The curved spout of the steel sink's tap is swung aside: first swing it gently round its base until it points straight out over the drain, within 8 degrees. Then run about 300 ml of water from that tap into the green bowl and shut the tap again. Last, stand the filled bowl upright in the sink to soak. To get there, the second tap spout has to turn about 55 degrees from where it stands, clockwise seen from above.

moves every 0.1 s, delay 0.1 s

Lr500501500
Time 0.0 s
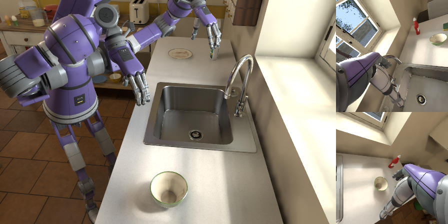C538 R477602405500600500564500423096t515488623i521606624m504606625r487607622e400581389 L539596493500600500436500577096t515512623i521394624m504394625r487393622e496601555

R500502498500499499500t500506501i500494501m500494500r500494500 L500501500499500499500t500494501i500506501m500506500r500506500
R501506496499497498500t500511501i500489501m500488500r500488500 L500501499497500498500t500489501i500511501m500512500r500512500
R501513490498494496500t500511501i500488501m500488500r500488500 L500503497494499496500t500488501i500512501m500512500r500512500
R502521485496491493500t500512500i500488500m500488500r500488500 L500505496490499494500t500488500i500512500m500512500r500512500
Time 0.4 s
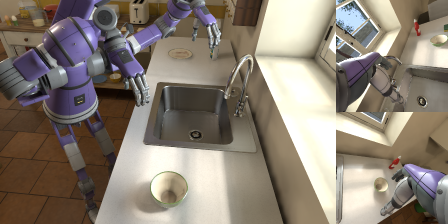C538 R477604404502600499567498426085t515497624i521596626m504597625r488597622e399582387 L539596493502600497436504576085t515503624i521404626m504403625r488403622e497603556

R503526480495488491500t500512500i500489500m500488500r500488500 L499506495488499492500t500488500i500511500m500512500r500512500
R503530477495486491500t500512500i500490500m500488500r500488500 L499507494486499491500t500488500i500510500m500512500r500512500
R503532476495486490500t500512500i500489500m500488500r500488500 L499507493485499491500t500498500i500501500m500504500r500505500
R503532476495486490500t500511500i500489500m500489500r500489500 L500508493485499491500t500488499i500506499m500503499r500505500
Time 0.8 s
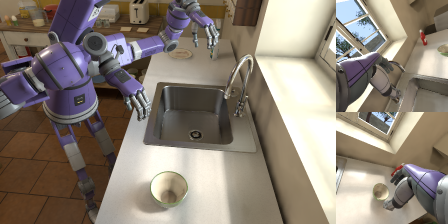C538 R479616395516598493578483440056t515511624i521582626m504582625r488582622e390593378 L539599490515596477436527572056t515489624i521417626m504418625r488418622e501620553

R503531477495486490500t500508500i500495500m500495500r500495500 L500508494486499491500t500499500i500503500m500503500
R503531477495486490500t500502500i500496500m500496500r500497500 L499508494486499491500t500496500i500505500m500505500r500504500
R502532476495486490500t500498500m500499500 L500508492486499490500t500497500m500501500
R502533476495486490500t500507499i500493499m500496499 L502509490487498489500t501479496i500511498m500504499
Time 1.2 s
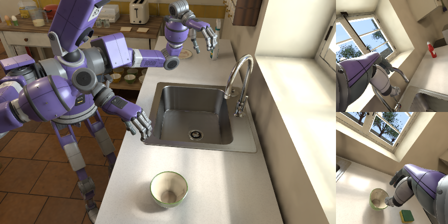C538 R481630384533594491585467460039t515519625i521573626m504573625r488574622e378608370 L539602486529585457441552562048t515485624i521421625m504422625r488422622e503642544

R503532476495486490500t500502500i500499500m500499500r500499500 L507507486491497488500t500499500i500501500m500502500
R503531476495486489500t500507499i500497499m500498500 L513504481496497486500
R504536477496486490500t500498500i500503500m500501500 L517502477503496486500
R505541479496488491500t500498500m500501500 L519498477509495489500i500499500
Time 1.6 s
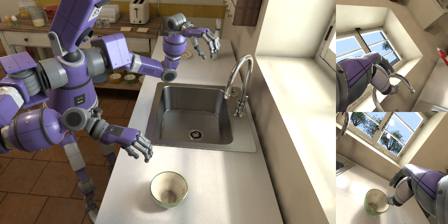C538 R483644374548587492585451482031t515524624i521569625m504571625r488573622e367623367 L544604479547573450451569553042t515481624i521424625m504423625r488423622e501656537

R507545484497492493500 L520495478514495491500t500502500
R508543493499496497500 L519494480515496493500
R507535499 L518494482515496494500
R505523500 L517493481515495494500
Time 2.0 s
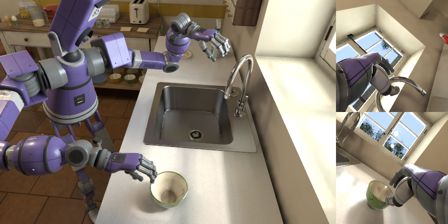C538 R486663369555583495583445493036t515521624i521572625m504572625r488573622e365633368 L553602470559574469455562564044t515483624i521423625m504423625r488423622e504644541

R502512500 L518495489514494495500e488418538
R500504500 L515496495511495496500e474406536
R500500500 L510497492508498497500e477421514
L507498488507499498500e488450496
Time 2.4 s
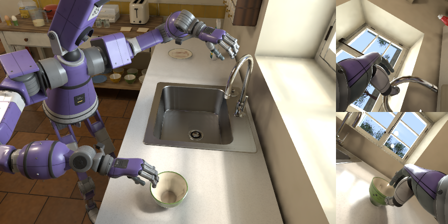C538 R487668369555583495583444493036t515521624i521572625m504572625r488573622e366637369 L560600466566574489454551572045t515483624i521423625m504424625r488423622e499610555

L507496490505499498500e494468492
L506499494504499499500e497482494
Le499492497
hold
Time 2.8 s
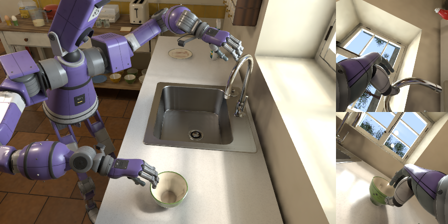C538 R487667369555583495583444493036t515521624i521572625m504572625r488573622e366637369 L563600463568573496454547575045t515483624i521423625m504424625r488423622e495593552

hold
L500500500
R500502500t500503500i500497500m500497500r500497500 L501500500t500495500i500504500m500504500r500505500
R500505500t501507499i500496500m500498500 L503503500t500492499m500502500
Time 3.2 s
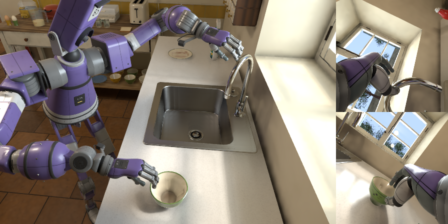C538 R487667369555583495583444493036t515522624i521572625m504572625r488573622e366637369 L563599463568573496454547575044t515483624i521423625m504424625r488423622e495593552

R500509500t500500501i500499500m500499500r500499500 L507508500t500499500i500501500r500501500
R500514500t500505500i500497500m500498500r500499500 L511513500t500497500i500502500m500501500r500501500
R501517500t501516496i500491498m500494499 L514515500t501484497i500510498m500505499
R501518500499500499500t500499500i500500501m500499500 L514516500t500499500i500501500m500501500
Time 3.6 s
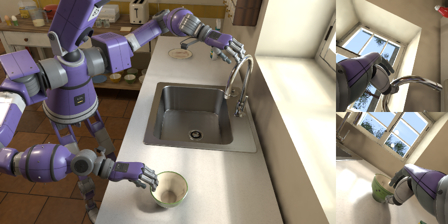C538 R487672369555583495583445493026t515527624i521568625m504569625r488570622e366640370 L567603463568573496454547575035t515477624i521428625m504427625r488426622e496595552

R500516500t499499501i500499501m500498501r500496500 L513514500t501491498i500505499m500504499r500507500
R500513500t499498502i500498501m500496501r500498500 L510511500t499503502i500500501m500502501r500504500
R500509500i500494500m500495500r500500499 L506507500t500505501i500507501m500508501r500505500
R500505500t500504500i500493500m500494500r500501500 Lt500499500i500501500m500501500r500504500
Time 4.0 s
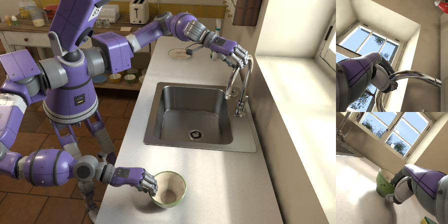C538 R488679369556583495582444493019t515530624i521564626m504564626r488569622e367645371 L572609463568573496454547575024t515471624i521433625m504431625r488432622e498597551

Rt500505500i500494500m500494500 Lt502478494i500511497m500506498r500505500
Ri500495500m500499500 Lt504463485i499518493m500509496r500504500
Rt500504500i500499499 Lt504464482i499521491m500511496
Rt500504500 L498498500500502500500t505466482i499522491r501508497
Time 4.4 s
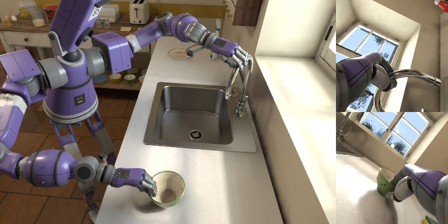C538 R488679369556583495582444493009t515535624i521558626m504561626r488569622e367646371 L572610463568574496454547575012t516464622i521437624m504437624r487436622e498598551

Rt500504500 L496497503500504500500i499522491m501509497r501509497
Rt500504500 L492496507500506500500i499522491m501509497
Rt500504500 L488494509500508500500t504470485i500520492r500506498e499526511
Rt501511496i500494498m500495498r500497499 L487493508500510500500t504474488i501518494m500504499e497522511
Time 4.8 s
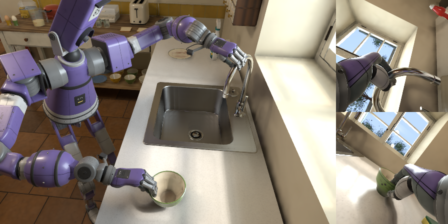C538 R488680369556583495582444493006t515540625i521559625m504562626r488570622e367646371 L571611465566574492459546579002t516459621i518442623m505442623r488440621e498603553

Rt503525488i499485494m500491496r500495499 L487493508501511500500t503476489i501515494m500502499e491503512
Rt505536477i498477489m501487494r500493498 L486493510502512501500t503480492i501512496m500501500r500504499e483487517
Rt505536478i498476489m501487494 L485494514501512501500t502485494i501509496m500499500r500503499
R498496500i497475488m501487494r501494498 L486494515501512501500t501489496i500506498m499498501
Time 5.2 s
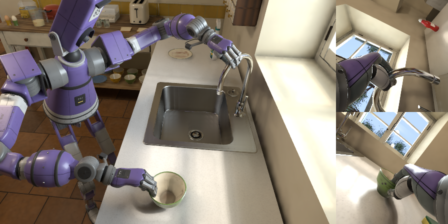C538 R488680369556583495583444493001t517544623i524558625m505560625r487568621e367646371 L567611470563576483472543586004t516461622i521442624m505442623r488440621e495606559

R499491500 L487495515501513501500t500492498i500504499m499497501r500502499
R499483500t503535478 L489495516501513500500t500493498
R499477500r500496499 L490495517502513500500t501493498i500504499m500499500r500501500
R499478500 L491495518502513501500t501494498i500503499
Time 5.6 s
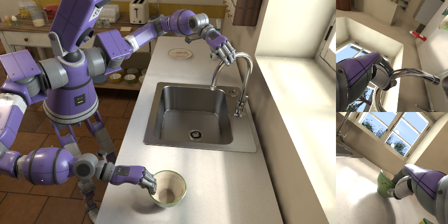C538 R488675369556583495583444493000t517544623i521558625m505559625r488566621e366643371 L563611476558577473488541590007t515463623i521441625m504439624r487440621e488604565

R499484500 L492496518502513501500
R499492500 L494496517502513500500i500502499
L495497517502513500500r500502499
R499498500 L496497518502513501500t499491497i500503499
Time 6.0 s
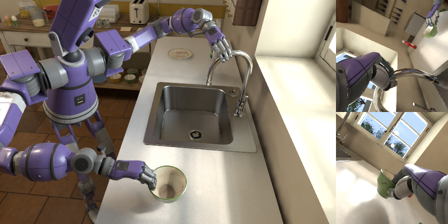C538 R488670369555583495583444493000t517544623i521559625m505559625r488566621e366639370 L561610483551578464507538592009t516464624i521441625m504439624r487440622e488608566

R499498500500500499500 L497497519502512501500t499490497i500504499
L498497517502511500500t499489496
Rt502534479 L498497514502509500500t499490497i500505499m500502500
L498497511502506500500t500496499i500502499m500501500r500501500
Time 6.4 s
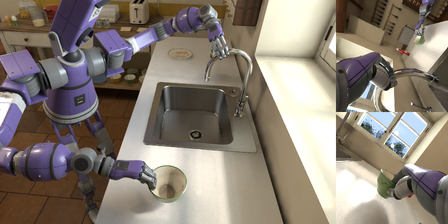C538 R488669369556583495583444493000t517544623i521559625m505559625r488566621e366639370 L560610490543579457523536590009t516464624i521441625m504439624r487440621e490611565

L498497507501504500500t500501500i500499500m500499500r500499500
Li500498500m500497500
Lt500501499i500498500m500497500r500498500
L499500501t500500499i500498500m500497500r500498500
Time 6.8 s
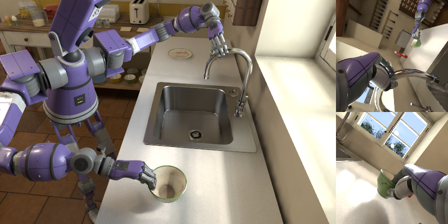C538 R488669369556583495583444493000t517544623i521559625m505559625r488566621e366639370 L559609492541579455528535589014t516468624i521439625m504438624r487438622e491612564

Lt500503500i500496500m500495500r500495500
Lt500511500i500489500m500490501r500489500
Lt500514500i500489500m500491501r500489500
Lt499509500
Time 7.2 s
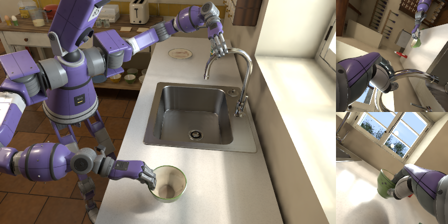C538 R488669369556583495583444493000t517544623i521559625m505559625r488566621e366639370 L559609492541580456528535589029t516475624i521431625m504430625r487430622e491612564

Rt501534479i498474487
R500499502 L499498501m500499500
R501499506500499499500 L496494504
R504499512500498499500 L493486508
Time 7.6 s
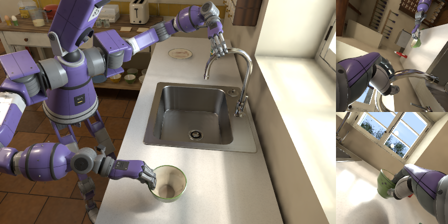C538 R488669369556583495583444493000t517544623i521558625m505559625r488566621e366640370 L559609493541580456528535589040t515481624i521426625m504426625r487425622e491612564

R507499520500497499500 L488476514
R510500529500495499500 L485473511502498499500t500496500i500503500m500504500r501504500
R513500537500494499500e515505503 L487480496505494496500t501492500i499503500m500502500
R514499541500494499500e518507504 L492490481508490494500t500499500i500500501r500501500
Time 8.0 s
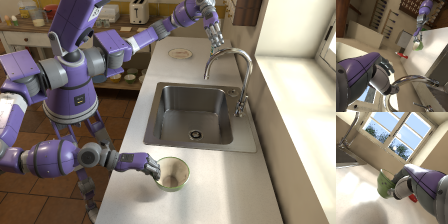C538 R491670380557582498582443498000t517544623i521558625m505559625r488566621e369642370 L554599497544580459526532591036t515479624i521428625m504428625r488427622e490610565

R515499543500493499500e520510505 L496498472509488492500t500497500i500501500m500501500r500501500
R515501544500493499500t500534480m499489495r501495499 L498503469509488492500t501484496i500510498m500506499
R516499544500493499500 L500506470509488492500t500499500i500502500m501500500
R516499544500493499500 L502510473508487492500t499505501m500499501
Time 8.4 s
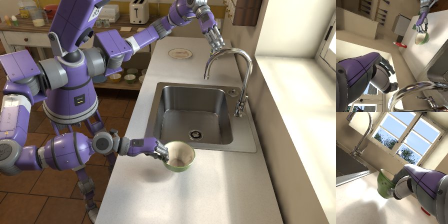C538 R498670399557582504582443506000t516544623i521558625m504559625r488566621e378646373 L553599486558579480512517598020t516468622i521434624m504432625r488429622e491608563

R515500544500493499500 L505514477507486492500t499509502m500498501
R514500544500493499500 L508516481506486492500
R515500544499493499500 L512521484505485492500
R515500544500493499500 L515525487504485492500
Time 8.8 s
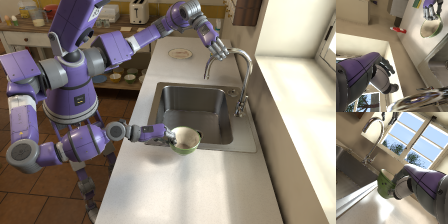C538 R505670419557582510580443515000t516543623i521558625m503559625r488566621e389650377 L556605477569573503491505599031t515477624i521430625m504429626r488429622e494604559

R515500543500493499500 L516527491503485492500
R515500544500493499500 L518530493503484493500
R516502544500493499500 L519531494503484493500
R515505542500493499500 L519530494502485493500
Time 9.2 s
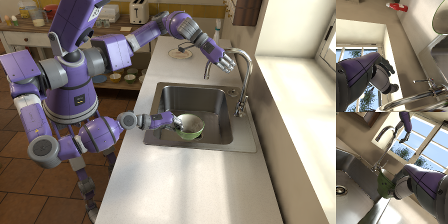C538 R511671439556582516578442524000t516543623i521558625m503559625r488566621e401652384 L564617474573564524467502594032t515477624i521430625m504429626r488429622e495597555

R515507541500493499500 L519530494502485492500
R515510540500493499500 L519530495503484492500
R514513538500494499500 L519530495503484493500
R513515536500494499500 L520531495503484493500
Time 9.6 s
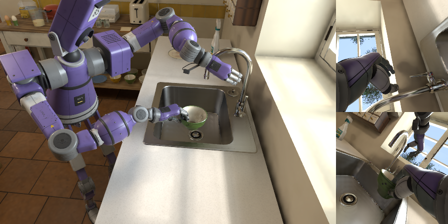C538 R518675458554582521575442532000t516543623i521558625m503559625r488566621e413653394 L572630472571554544446503584032t515477624i521430625m504429626r488429622e500590543

R513517534501494499500 L520530495503485493500
R513519534501494499500 L519529494503485493500
R513520534500494499500 L519530494503484493500
R512520531500494499500 L519529494503485493500
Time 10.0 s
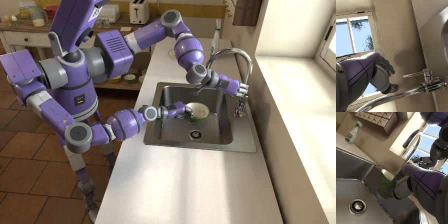C538 R524683474552581527571442539000t516543623i521558625m503559625r488566621e421655405 L581643470564545563428506569032t515477624i521430625m504429626r488429622e507588522

R510518527500495499500 L518527495502486493500
R508514522500496499500 L515523496502488494500e508524465
R505509516 L510515497502492496500e506521477
R503504508500499500500 L506509499501496498500e503513489
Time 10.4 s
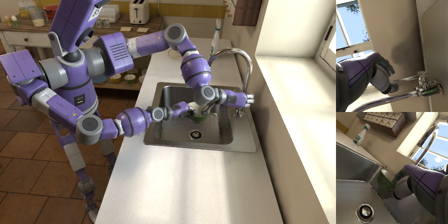C538 R528691485550581530568441544000t516543623i521558625m503559625r488566621e428655416 L587654468553537576416511553032t515477624i521430625m504429626r488429622e511596502

R501501503t500533481r500495499
hold
R500499500501500499500
L500500500500500500500
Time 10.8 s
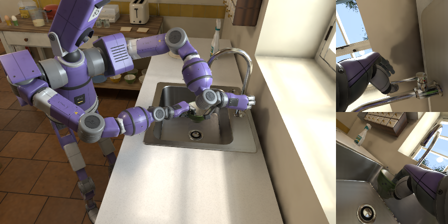C538 R529692487550581530568442545000t516543623i521558625m503559625r488566622e429654418 L588655468552536577415512551032t515477624i521430625m504429626r488429622e512599499

hold
L501501501t500495500i500505500m500505500r500505500
L504502505t501491498i500505499m500503499
L507503510t500499500i500501500m500502500r500501500
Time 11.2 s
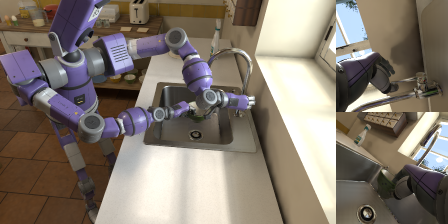C538 R529692487550581531568441545000t516543623i521558625m503559625r488566622e429655418 L589656468552536577415512551026t515474624i521433625m504432626r488432622e512599499

L510505514500499499500t500496499i500503499m500502499r500501500
L511505515t501487497i499508498m500505499r500506500
L510505512t500499500i500502500m500503500r500504500
L507503508t500501502i500501502m500504501r500505500
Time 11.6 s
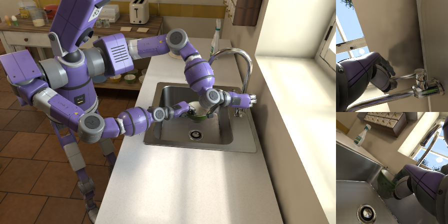C538 R529692487550581531568441544000t516543623i521558625m503559625r488566622e429655418 L593658474552536578415513551012t516465622i521439624m504436624r488436622e513601502

L503501504t499507502i500500502m500504501r500504500
L499500501499500499500t500504501i500504500m500505500
L493500500499500497500t501487496i500508497m500504498
L487502501499500495500t500498500i500502500m500501500
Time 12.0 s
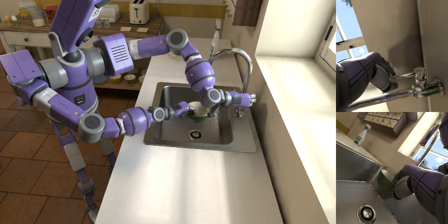C538 R529692487550581531568441544000t516543623i521558625m503559625r488566622e429655418 L594658476552536578415514550015t515471624i521440625m504441625r488441622e513602503

L480505502499500492500t500497500i500499500
L475508502500500490500t501493498i499509497m500503499r500505500
L474512502500500490500t503478491i499519493m500509496
L477514501500500491500t503476489i499522492m501509496
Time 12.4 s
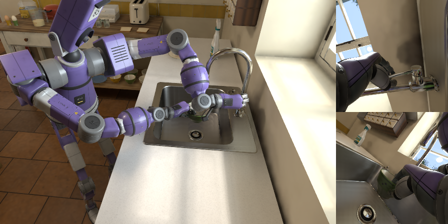C538 R529692487550581531568441545000t516543623i521558625m503559625r488566622e429655418 L586660477557529577418526551005t516460622i520437626m504442625r488444622e513602504

L484513501500500493500t501485493i500519493m501505498
L489510499500500496500t500491497i501516495m500501500r500502500
L493507499500500499500t500492497i501515495
Rt499533481i498474486r500494498 L497505499t499493498i500514496m500499501
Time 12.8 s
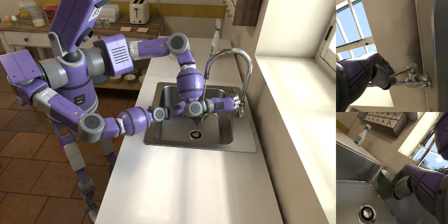C538 R529692487550581531568441545000t516543623i521558625m503559625r488566622e429655418 L580663477559524577421535550001t517458622i520437626m504447623r488447622e514605502

Lt498496498i500512496m500498501
Lt498499499i500510497m500499500
Lt498501500i501509498m500499500
hold
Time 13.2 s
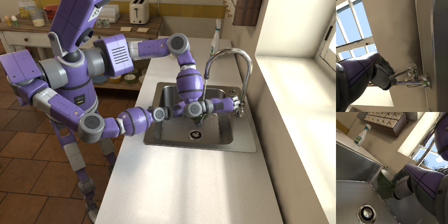C538 R529692487550581531568441545001t515543623i522558625m503559625r488566622e429655418 L580664477559524577421535550003t516460622i520438626m504445624r488447622e514605502

Lt499495499i500510497
Lm500501500
Lt500496499i500510497
Lt500499499i501509497m500499500
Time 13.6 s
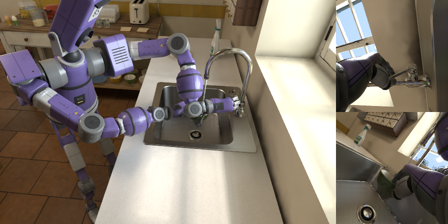C538 R529692487550581531568441545001t515543623i522558625m503559625r488566622e429655418 L580664477559524577421535550003t515460623i520438626m504445624r488447622e514605501

Lt500501500i501508498
Lt500501500i500507498
Lt500498499i500509497
Lt501494498i500510497m500501500
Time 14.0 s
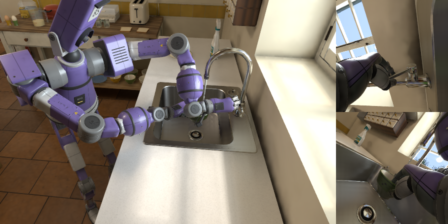C538 R529692487550581531568441545001t515543623i522558625m503559625r488566622e429654418 L580664477559524577421535550005t515461623i521437626m504444624r488447622e514605501

Li500512497m500502500
Lt501493497i500512496
Lt500495498
Lt500497499i500511497
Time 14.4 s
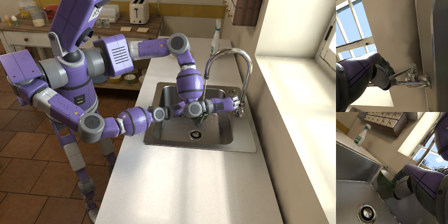C538 R529692487550581530568442545001t515543623i522558625m503559625r488566622e429654418 L580664477559524577421535550003t516460622i521438626m504446624r488447622e514605502

Li500510497m500499500
Lt500498499
Lt500498500
hold
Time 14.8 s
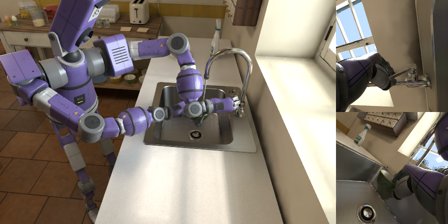C538 R529692487550581530568442545001t515543623i522558625m503559625r488566622e429654418 L580664477559524577421535550004t515460622i521438626m504445624r488447622e514605502

hold
Lt500498499i500509497
Lt500500499m500499500
Lt500501500i500508498
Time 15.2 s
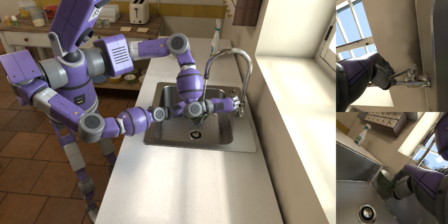C538 R529692487550581530568442545001t515543623i522558625m503559625r488566622e429654418 L580664477559524577421535550004t515461623i521438626m504445624r488447622e514605501

Lt500499500
Lt501494499i500511497m500501500
Lt501493497i500512496
Lt501495498i500511496
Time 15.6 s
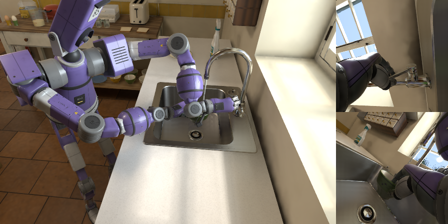C538 R529692487550581530568442545001t515543623i522558625m503559625r488566622e429654418 L580664477559524577421535550004t516460623i520438626m504445624r488447622e514605501

Lt500499499i500510497
hold
Lt500497499
L500502500
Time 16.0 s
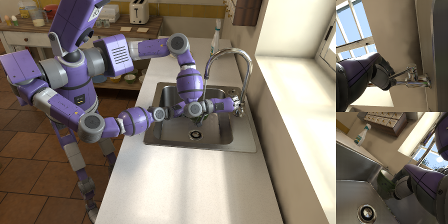C538 R529692487550581530568442545001t515543623i522558625m503559625r488566622e429654418 L580664477559524577421535550004t515461622i520438626m504445624r488447622e514605502

L504499499501500504500
L510495499501500507500
L517490498501500509500t501493498m500501500
L523487497501500511500i500502500
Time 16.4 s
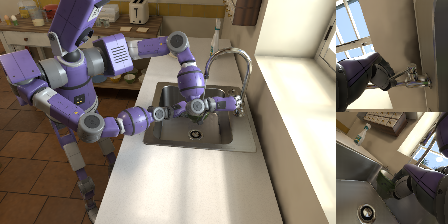C538 R529692487550581530568442545001t515543623i522558625m503559625r488566622e429654418 L583663477557527577418529550004t515464623i520445624m504445624r488447622e514604503

Rt506537477i498477489m501488494 L526488495501500511500t501492498i500502500
L526492495500501510500t500501501i501495501m500496501r500496500
L523496495500501509500r500494500
L520499497500500508500
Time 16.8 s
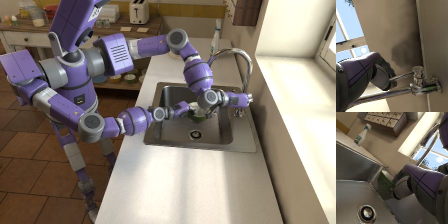C538 R529692487550581530568442545000t517543623i520559625m503558625r488564621e429654418 L593659476552535578415515550009t514468625i521444624m504444625r488445622e513602504

L516499497500500506500t501495500
L512500497500501504500t502493499
Lt502491499
L501500499t503494498i500495500m500495500r500495500
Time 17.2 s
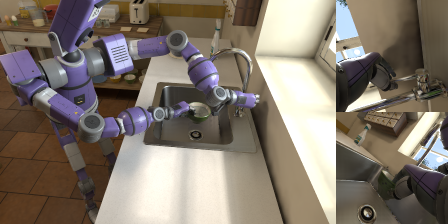C538 R529692487550581530568442545000t517544623i520559625m503558625r488564621e429654418 L598659476549539578414508551016t514473626i521442625m504442625r488442622e513603502

L497500500500500498500t503499498i500489500m500489500r500490500
L494499500500500497500t502503498i500488501m500488500r500488500
L495499499500500498500t502505498
Lt500505499
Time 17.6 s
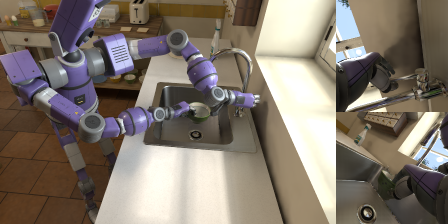C538 R529692487550581530568442545000t517544623i520559625m503558625r488564621e429654418 L597658476551538577415510551027t516473624i521430625m504431625r488430622e513602503

Lt499504501
hold
L499499498t499502501i500499500m500499500r500499500
L495497494
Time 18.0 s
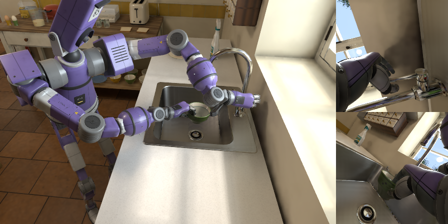C538 R529692487550581530568442545000t517544623i520559625m503558625r488564621e429654418 L597658475551538578415510551034t515478624i521429626m504429625r488428622e513602502

L490494487
L483489479
L479488477499503503500e498492499
L479492486496507508500e500493518
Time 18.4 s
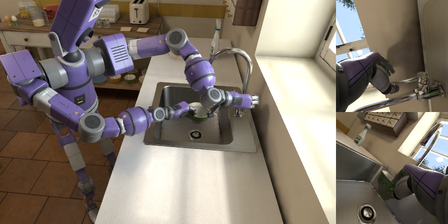C538 R529692487550581530568442545000t517544623i520559625m503558625r488564621e429654418 L591655468551538577415510552035t515479625i522428626m504428625r488428622e512600500

L480497497495509512500e500494532
L481499501494510514500
R499497499 L482499500494511514500
R498496497 L481499500494511514500
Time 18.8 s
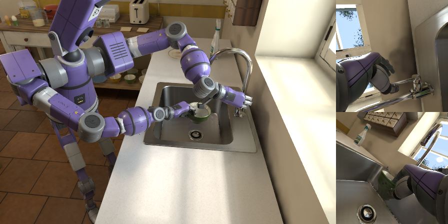C538 R529692487550581530568442545000t517544623i520559625m503558625r488564621e429654418 L583654466553553566422500563035t515479625i522428626m504428625r488427622e512597511

R498494495 L481499501494511514500
R496491492500501498500 L482499501494511514500
R494487488 L483499501494511514500
R492483483500501497500 L482499499494510514500
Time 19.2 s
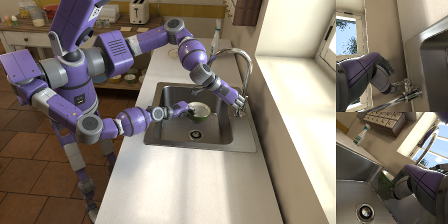C538 R527689484550581530568441544000t517544623i520559625m503558625r488564621e428654416 L574654465551570551436491576035t515479625i522428626m504428625r488427622e510598526

R491480480500501497500 L480499497495509515500
R489478479500502497500 L478499494496507516500
R489478478500502497500 L476500490496505517500
R488479476500502497500 L474500486497503518500
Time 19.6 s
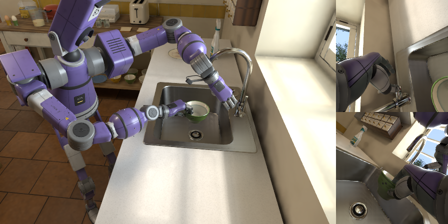C538 R523681475554580528567440543000t517544623i520559625m503558625r488564621e423653406 L565655463538584539449484585035t515479625i522428626m504428625r488427622e508600533

R488481474500502498500 L473499482499501518500
R487484474500502498500 L471500478500499518500
R487487473500502498500 L471500475501498519500
R487490474500502499500 L471500475502496519500
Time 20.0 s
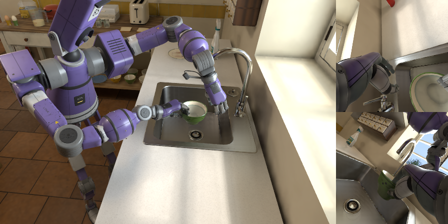C538 R518673463556579525567439541000t517544623i520559625m503558625r488564621e417651396 L551655454514592537456472585035t515479625i522428626m504428625r488427622e509596528

R489492477500502499500 L472500475503496517500
R491494481501502499500 L473501476503496516500
R493495486 L477501480502496514500
R495496491500501499500 L484500486501498510500
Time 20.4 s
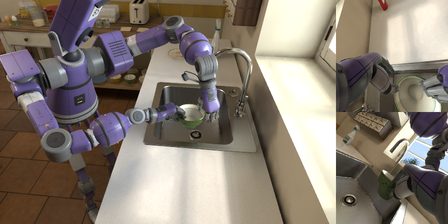C538 R514671454557579524569439539000t517544623i520559625m503558625r488564621e410649389 L538655443488590541460458581035t515479625i522428626m504428625r488427622e510592514

R497497495 L491500492500499506500
L496500497
hold
hold
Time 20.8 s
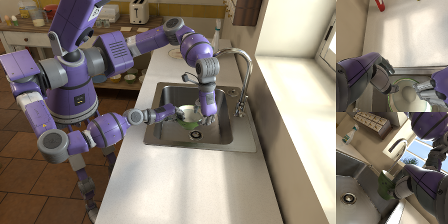C538 R513670452557579523569439539000t517544623i520559625m503558625r488564621e408648387 L535655440481589541462455581035t515479625i522428626m504428625r488427622e510592509

hold
hold
L499505502t500498500i499502500r500503500
L499511503t500492499i499505499m500502500
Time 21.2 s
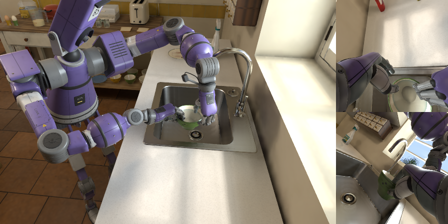C538 R513670452557579523569439539000t517544623i520559625m503558625r488564621e408648387 L535655440481589541462455581035t515479625i521428626m504428625r488428622e510592509

L499516504t500497500i500502500
L498520505t500494499i500504499
L498521506t500502500i500499500m500501500
L498521506t500499500i500503500m500502500r500503500
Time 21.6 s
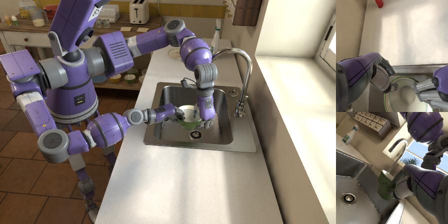C538 R513670452557579523569439539000t517544623i520559625m503558625r488564621e408648387 L534663442481589541462455581026t515473624i521432625m504430625r488430622e511594510

L499517504t500497500i500504500m500505500r500505500
L498513503t500497500r500505500
L499507502t500497500i500505500m500505500r500506500
Lt500497500i500504500m500505500r500505500
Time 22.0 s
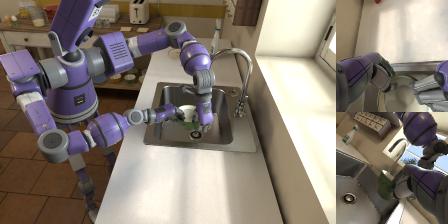C538 R513670452557579523569439539000t517544623i520559625m503558625r488564621e408648387 L533670444481589541462455581020t515471624i521436625m504435625r488436622e512596512

Li500504500m500505500r500506500
Lt500497500i500504500m500505500r500506500
Lt500497500i500504500m500505500r500506500
Lt500497500i500505500m500505500r500506500
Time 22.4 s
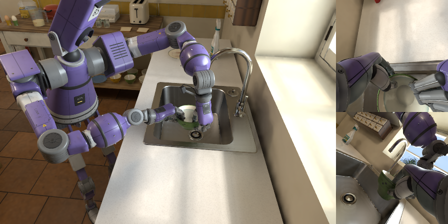C538 R513670452557579523569439539000t517544623i520559625m503558625r488564621e408648387 L534670444481589541462455581011t515467624i521441625m504441625r488443622e512597512

Lt499497500i500505500m500505500r500506500
Lt499496500i500505500m500505500r500506500
Lt500496500i500505500m500505500r500505499
Lt500501500i500505499m500500499
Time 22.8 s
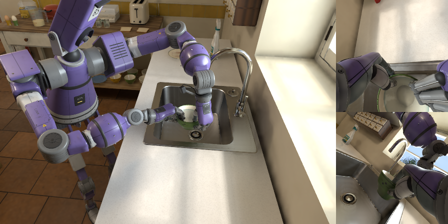C538 R513670452557579523569439539000t517544623i520559625m503558625r488564621e408648387 L534670444481589541462455581002t515464624i521447626m504446626r488451622e512597512

Lt502484495i499510496m500506497
Lt504468486i498518492m501511495
Lt506458476i498524487m501514493
hold
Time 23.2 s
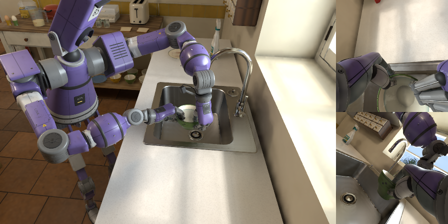C538 R513670452557579523569439539000t517544623i520559625m503558625r488564621e408648387 L534670444481589541462455581000t515462624i522449626m505447626r488453621e512597512

hold
R500500499t503532481i500478490m501491495r500496499 Li497525487m501514493
Rt500514493i500490496m501498498r500500499 Lt506460477
Rt498490500i501504499m500507500r500504500
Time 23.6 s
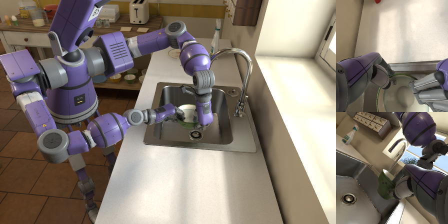C538 R513670452557579523569439539000t517543623i519559625m503558625r488564621e408648387 L534670444481589541462455581000t514461624i521449626m501448625r488453621e512597512

Rt498482501i501509500m500510500r500505500
R499500500500500500500t498481501i501510500m500509501r500504501 Lt507459476i497526486m504515492
Ri501507501
Rt500497500i501502500m501501500
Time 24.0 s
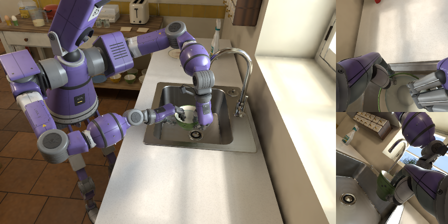C538 R513670452557579523569438539027t515526624i521568625m504568625r488569622e408648387 L534671444481589540462455581000t515462624i521448626m503448626r488453621e512597512

hold
R500500500i500499500
hold
hold
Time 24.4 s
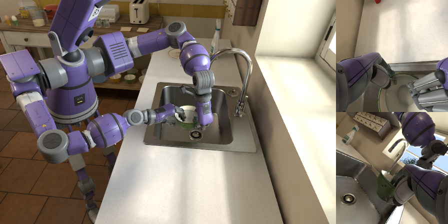C538 R513670452557579523569438539029t515525624i521569625m504569625r488569622e408648387 L534671444481590540462456581000t516461624i521448626m505448626r488453621e512597513

hold
hold
hold
R499497500
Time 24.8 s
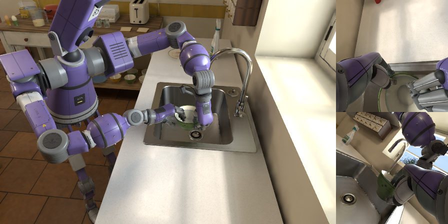C538 R513670452557579523569438539028t515525624i521568625m504569625r488569622e408648387 L534671444481590540462456581000t516461624i521448626m505448626r488453621e512597513

R497492500
R495484498
R493477496
R488474490
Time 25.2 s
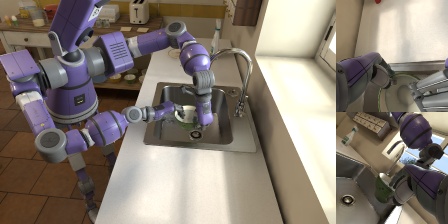C538 R511665451558579523569438539028t515525624i521568625m504569625r488569622e408646386 L534671444481590540462456581000t516461624i521448626m505448626r488453621e512597513

R483476481
R478479473 L499499500
R475482466 L498499501501501501500
R473484463 L495499503501504501500
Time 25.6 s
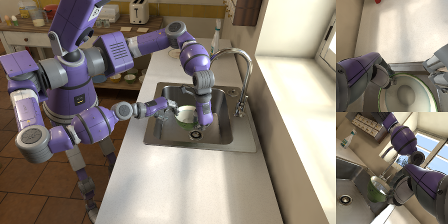C538 R503655441558578523569438539028t515525624i521568625m504569625r488569622e400636378 L533671444481590540462456581000t516461624i521448626m505448626r488453621e512597513

R472483461 L493499506501506500500
R474485465 L491499508501508500500
R477487468 L488500511501511500500e500504512
R482489474 L486501513501513500500e500506514
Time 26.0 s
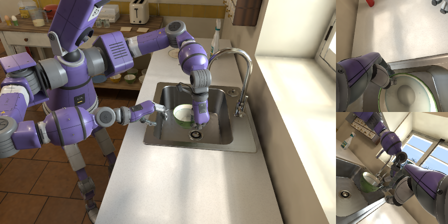C538 R492648425558578523568438539028t515525624i521568625m504569625r488569622e384621370 L530671447486590542471455585000t516461624i521448626m505448626r488453621e512597516

R488492483 L485501514501514501500
R493496490 L484501515501515501500
L483502515502516501500
L484503515502515501500
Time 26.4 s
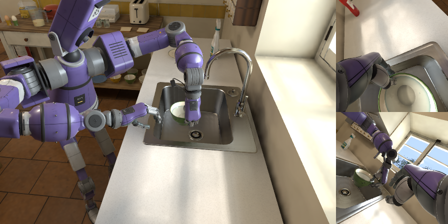C538 R487645418558578523568438539028t515525624i521568625m504569625r488569622e377606370 L524672453496590544491456589000t516461624i521448626m505448626r488453621e511600523

L485504514501515500500
L486507514501515500500
L487511514501515501500
L490516512501515501500
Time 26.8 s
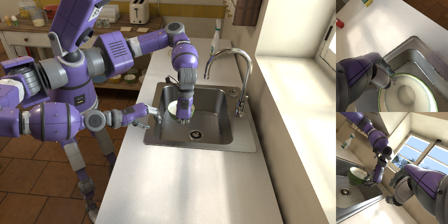C538 R487646418557579523569438539028t515525624i521568625m504569625r488569622e377605370 L518676460506589544512455589000t516461624i521448626m505448626r488453621e510603530

L493522511502515500500
L494527511502515500500
L496530510501515500500
L497532510501515500500
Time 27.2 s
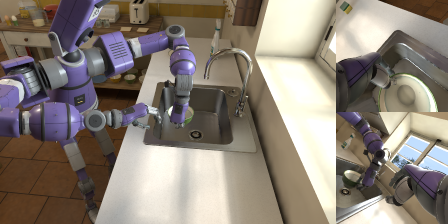C538 R487646418557579523569439539028t515525624i521568625m504569625r488569622e377605370 L515687465516589542532455583000t516461624i521448626m505448626r488453621e510607532

L497532510501515500500
L496533511501515500500
L497531510500514500500
L497530509500514500500
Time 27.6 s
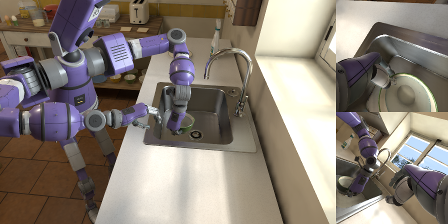C538 R487646418557579523569439539028t515525624i521568625m504569625r488569622e377605370 L514702469525589537551455574000t516461624i521448626m505448626r488453621e511611531

L497527508501512499500e503508494
L497523506501509499500e502508493
L499518504501506499500
L500515502
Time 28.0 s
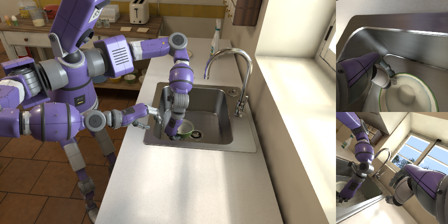C538 R487646418557579523569439539028t515525624i521568625m504569625r488569622e377605370 L513714472531589533562455564000t516461624i521448626m505448626r488453621e512616529

L499513501
L499510499
L500508499
L500505500t505463480i498523488m500512493r500498501
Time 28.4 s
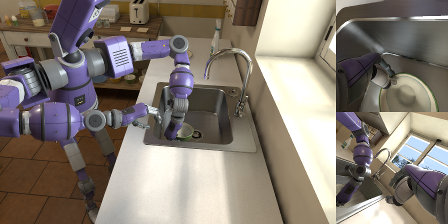C538 R487646418557579523569439539028t515525624i521568625m504569625r488569622e377605370 L513720472531589532563455564000t516461624i521448626m505448626r488453621e514617526

L499502500t502482492i499507496m500499498r499490501
L500500500t500506499i500488499m500488500r500484501
L500500500t500515500i500484500m500483500r500483500
Lt500519501i500482500m500485500r501490499
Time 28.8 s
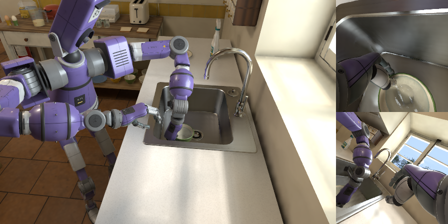C538 R487645418557579523569439539028t515525624i521568625m504569625r488569622e377605370 L513721473532589533563455563006t516462623i521442625m504440625r487440622e514618524

L500500500500501500500t499512501i500490500r500492499
L500500500t500503501i500497500m501498500r500495500
Li500501500
Lt500499500
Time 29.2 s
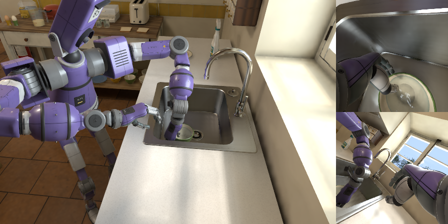C538 R487646418557579523569439539028t515525624i521568625m504569625r488569622e377605370 L513721473532589532563454563033t515477624i521429626m504429625r487430621e514618524

hold
hold
hold
hold
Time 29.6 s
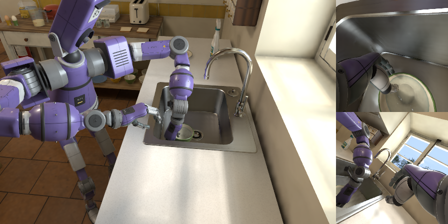C538 R487646418557579523569439539028t515525624i521568625m504569625r488569622e377605370 L513721473532589532563454563032t515477624i521429626m504430625r488429622e514618524

hold
hold
hold
hold
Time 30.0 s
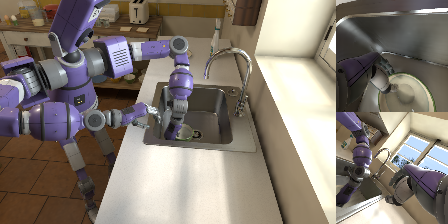C538 R487646418557579523569438539028t515525624i521568625m504569625r488569622e377605370 L513721473532589532563454563032t515477624i521429626m504430625r488429622e514618524

hold
hold
hold
hold
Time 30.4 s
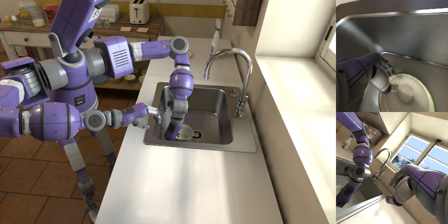C538 R487646418557579523569438539028t515525624i521568625m504569625r488569622e377605370 L513721473532589532563454563032t515477624i521429626m504430625r488429622e514618524

hold
hold
hold
hold
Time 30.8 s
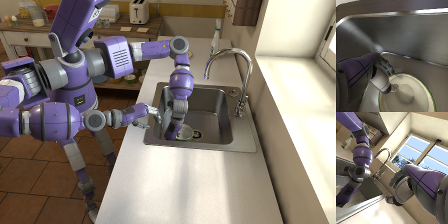C538 R487646418557579523569438539028t515525624i521568625m504569625r488569622e377605370 L513721473532589532563454563032t515477624i521429626m504430625r488429622e514618524

hold
hold
hold
hold
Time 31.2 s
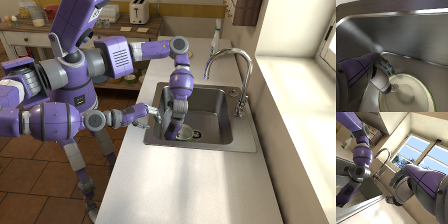C538 R487646418557579523569438539028t515525624i521568625m504569625r488569622e377605370 L513721473532589532563454563032t515477624i521429626m504430625r488429622e514618524

L499494499
L498486498
L496476496
L495467495
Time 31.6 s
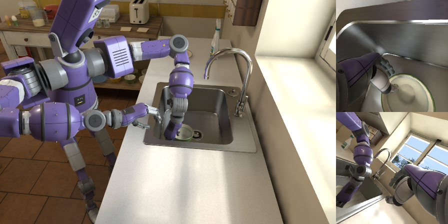C538 R487646418557579523569438539028t515525624i521568625m504569625r488569622e377605370 L513717472532589532563454563032t515477624i521429626m504430625r488429622e514617525

L496461493
L496457490
L496453487e497488505
L496452486e498488500
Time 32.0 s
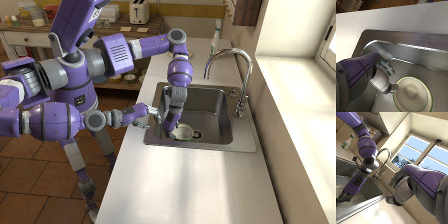C538 R487646418557579523569438539028t515525624i521568625m504569625r488569622e377605370 L511699468532589532563455563032t515477624i521430626m504430625r488429622e512611530

L496452485
L496453485
L496455486
L497461488
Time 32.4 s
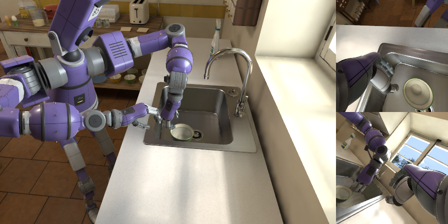C538 R487646418557579523569438539028t515525624i521568625m504569625r488569622e377605370 L509678461532589532563455563032t515477624i521430626m504430625r488429622e511605530

L498471491
L499482495
L500492497
hold
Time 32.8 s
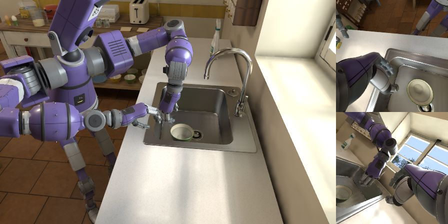C538 R487646418557579523569438539028t515525624i521568625m504569625r488569622e377605370 L508666458532589532563455563032t515477624i521430626m504430625r488429622e510599528

hold
hold
hold
hold
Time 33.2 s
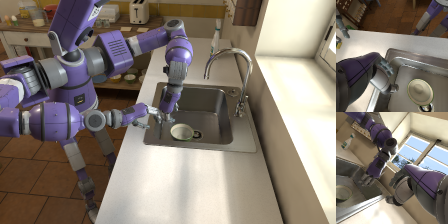C538 R487646418557579523569438539028t515525624i521568625m504569625r488569622e377605370 L508666458532589532563454563032t515477624i521430626m504430625r488429622e510599527

hold
hold
hold
hold
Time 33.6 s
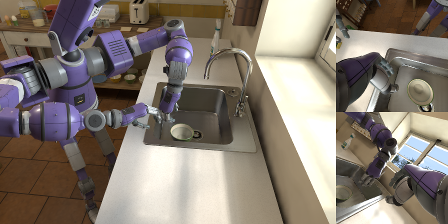C538 R487646418557579523569438539028t515525624i521568625m504569625r488569622e377605370 L508666458532589532563454563032t515477624i521430626m504430625r488429622e510599527

hold
hold
hold
hold
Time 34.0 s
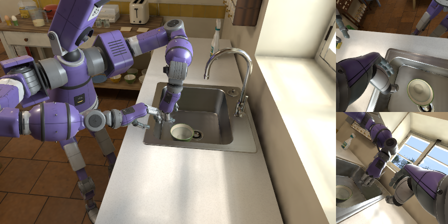C538 R487646418557579523569438539028t515525624i521568625m504569625r488569622e377605370 L508666458532589532563454563032t515477624i521430626m504430625r488429622e510599527

hold
hold
hold
hold
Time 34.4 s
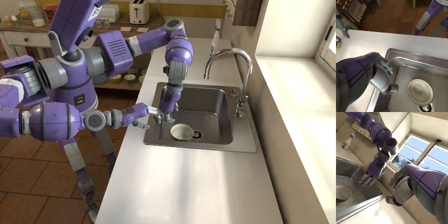C538 R487646418557579523569438539028t515525624i521568625m504569625r488569622e377605370 L508666458532589532563454563032t515477624i521430626m504430625r488429622e510599527

done
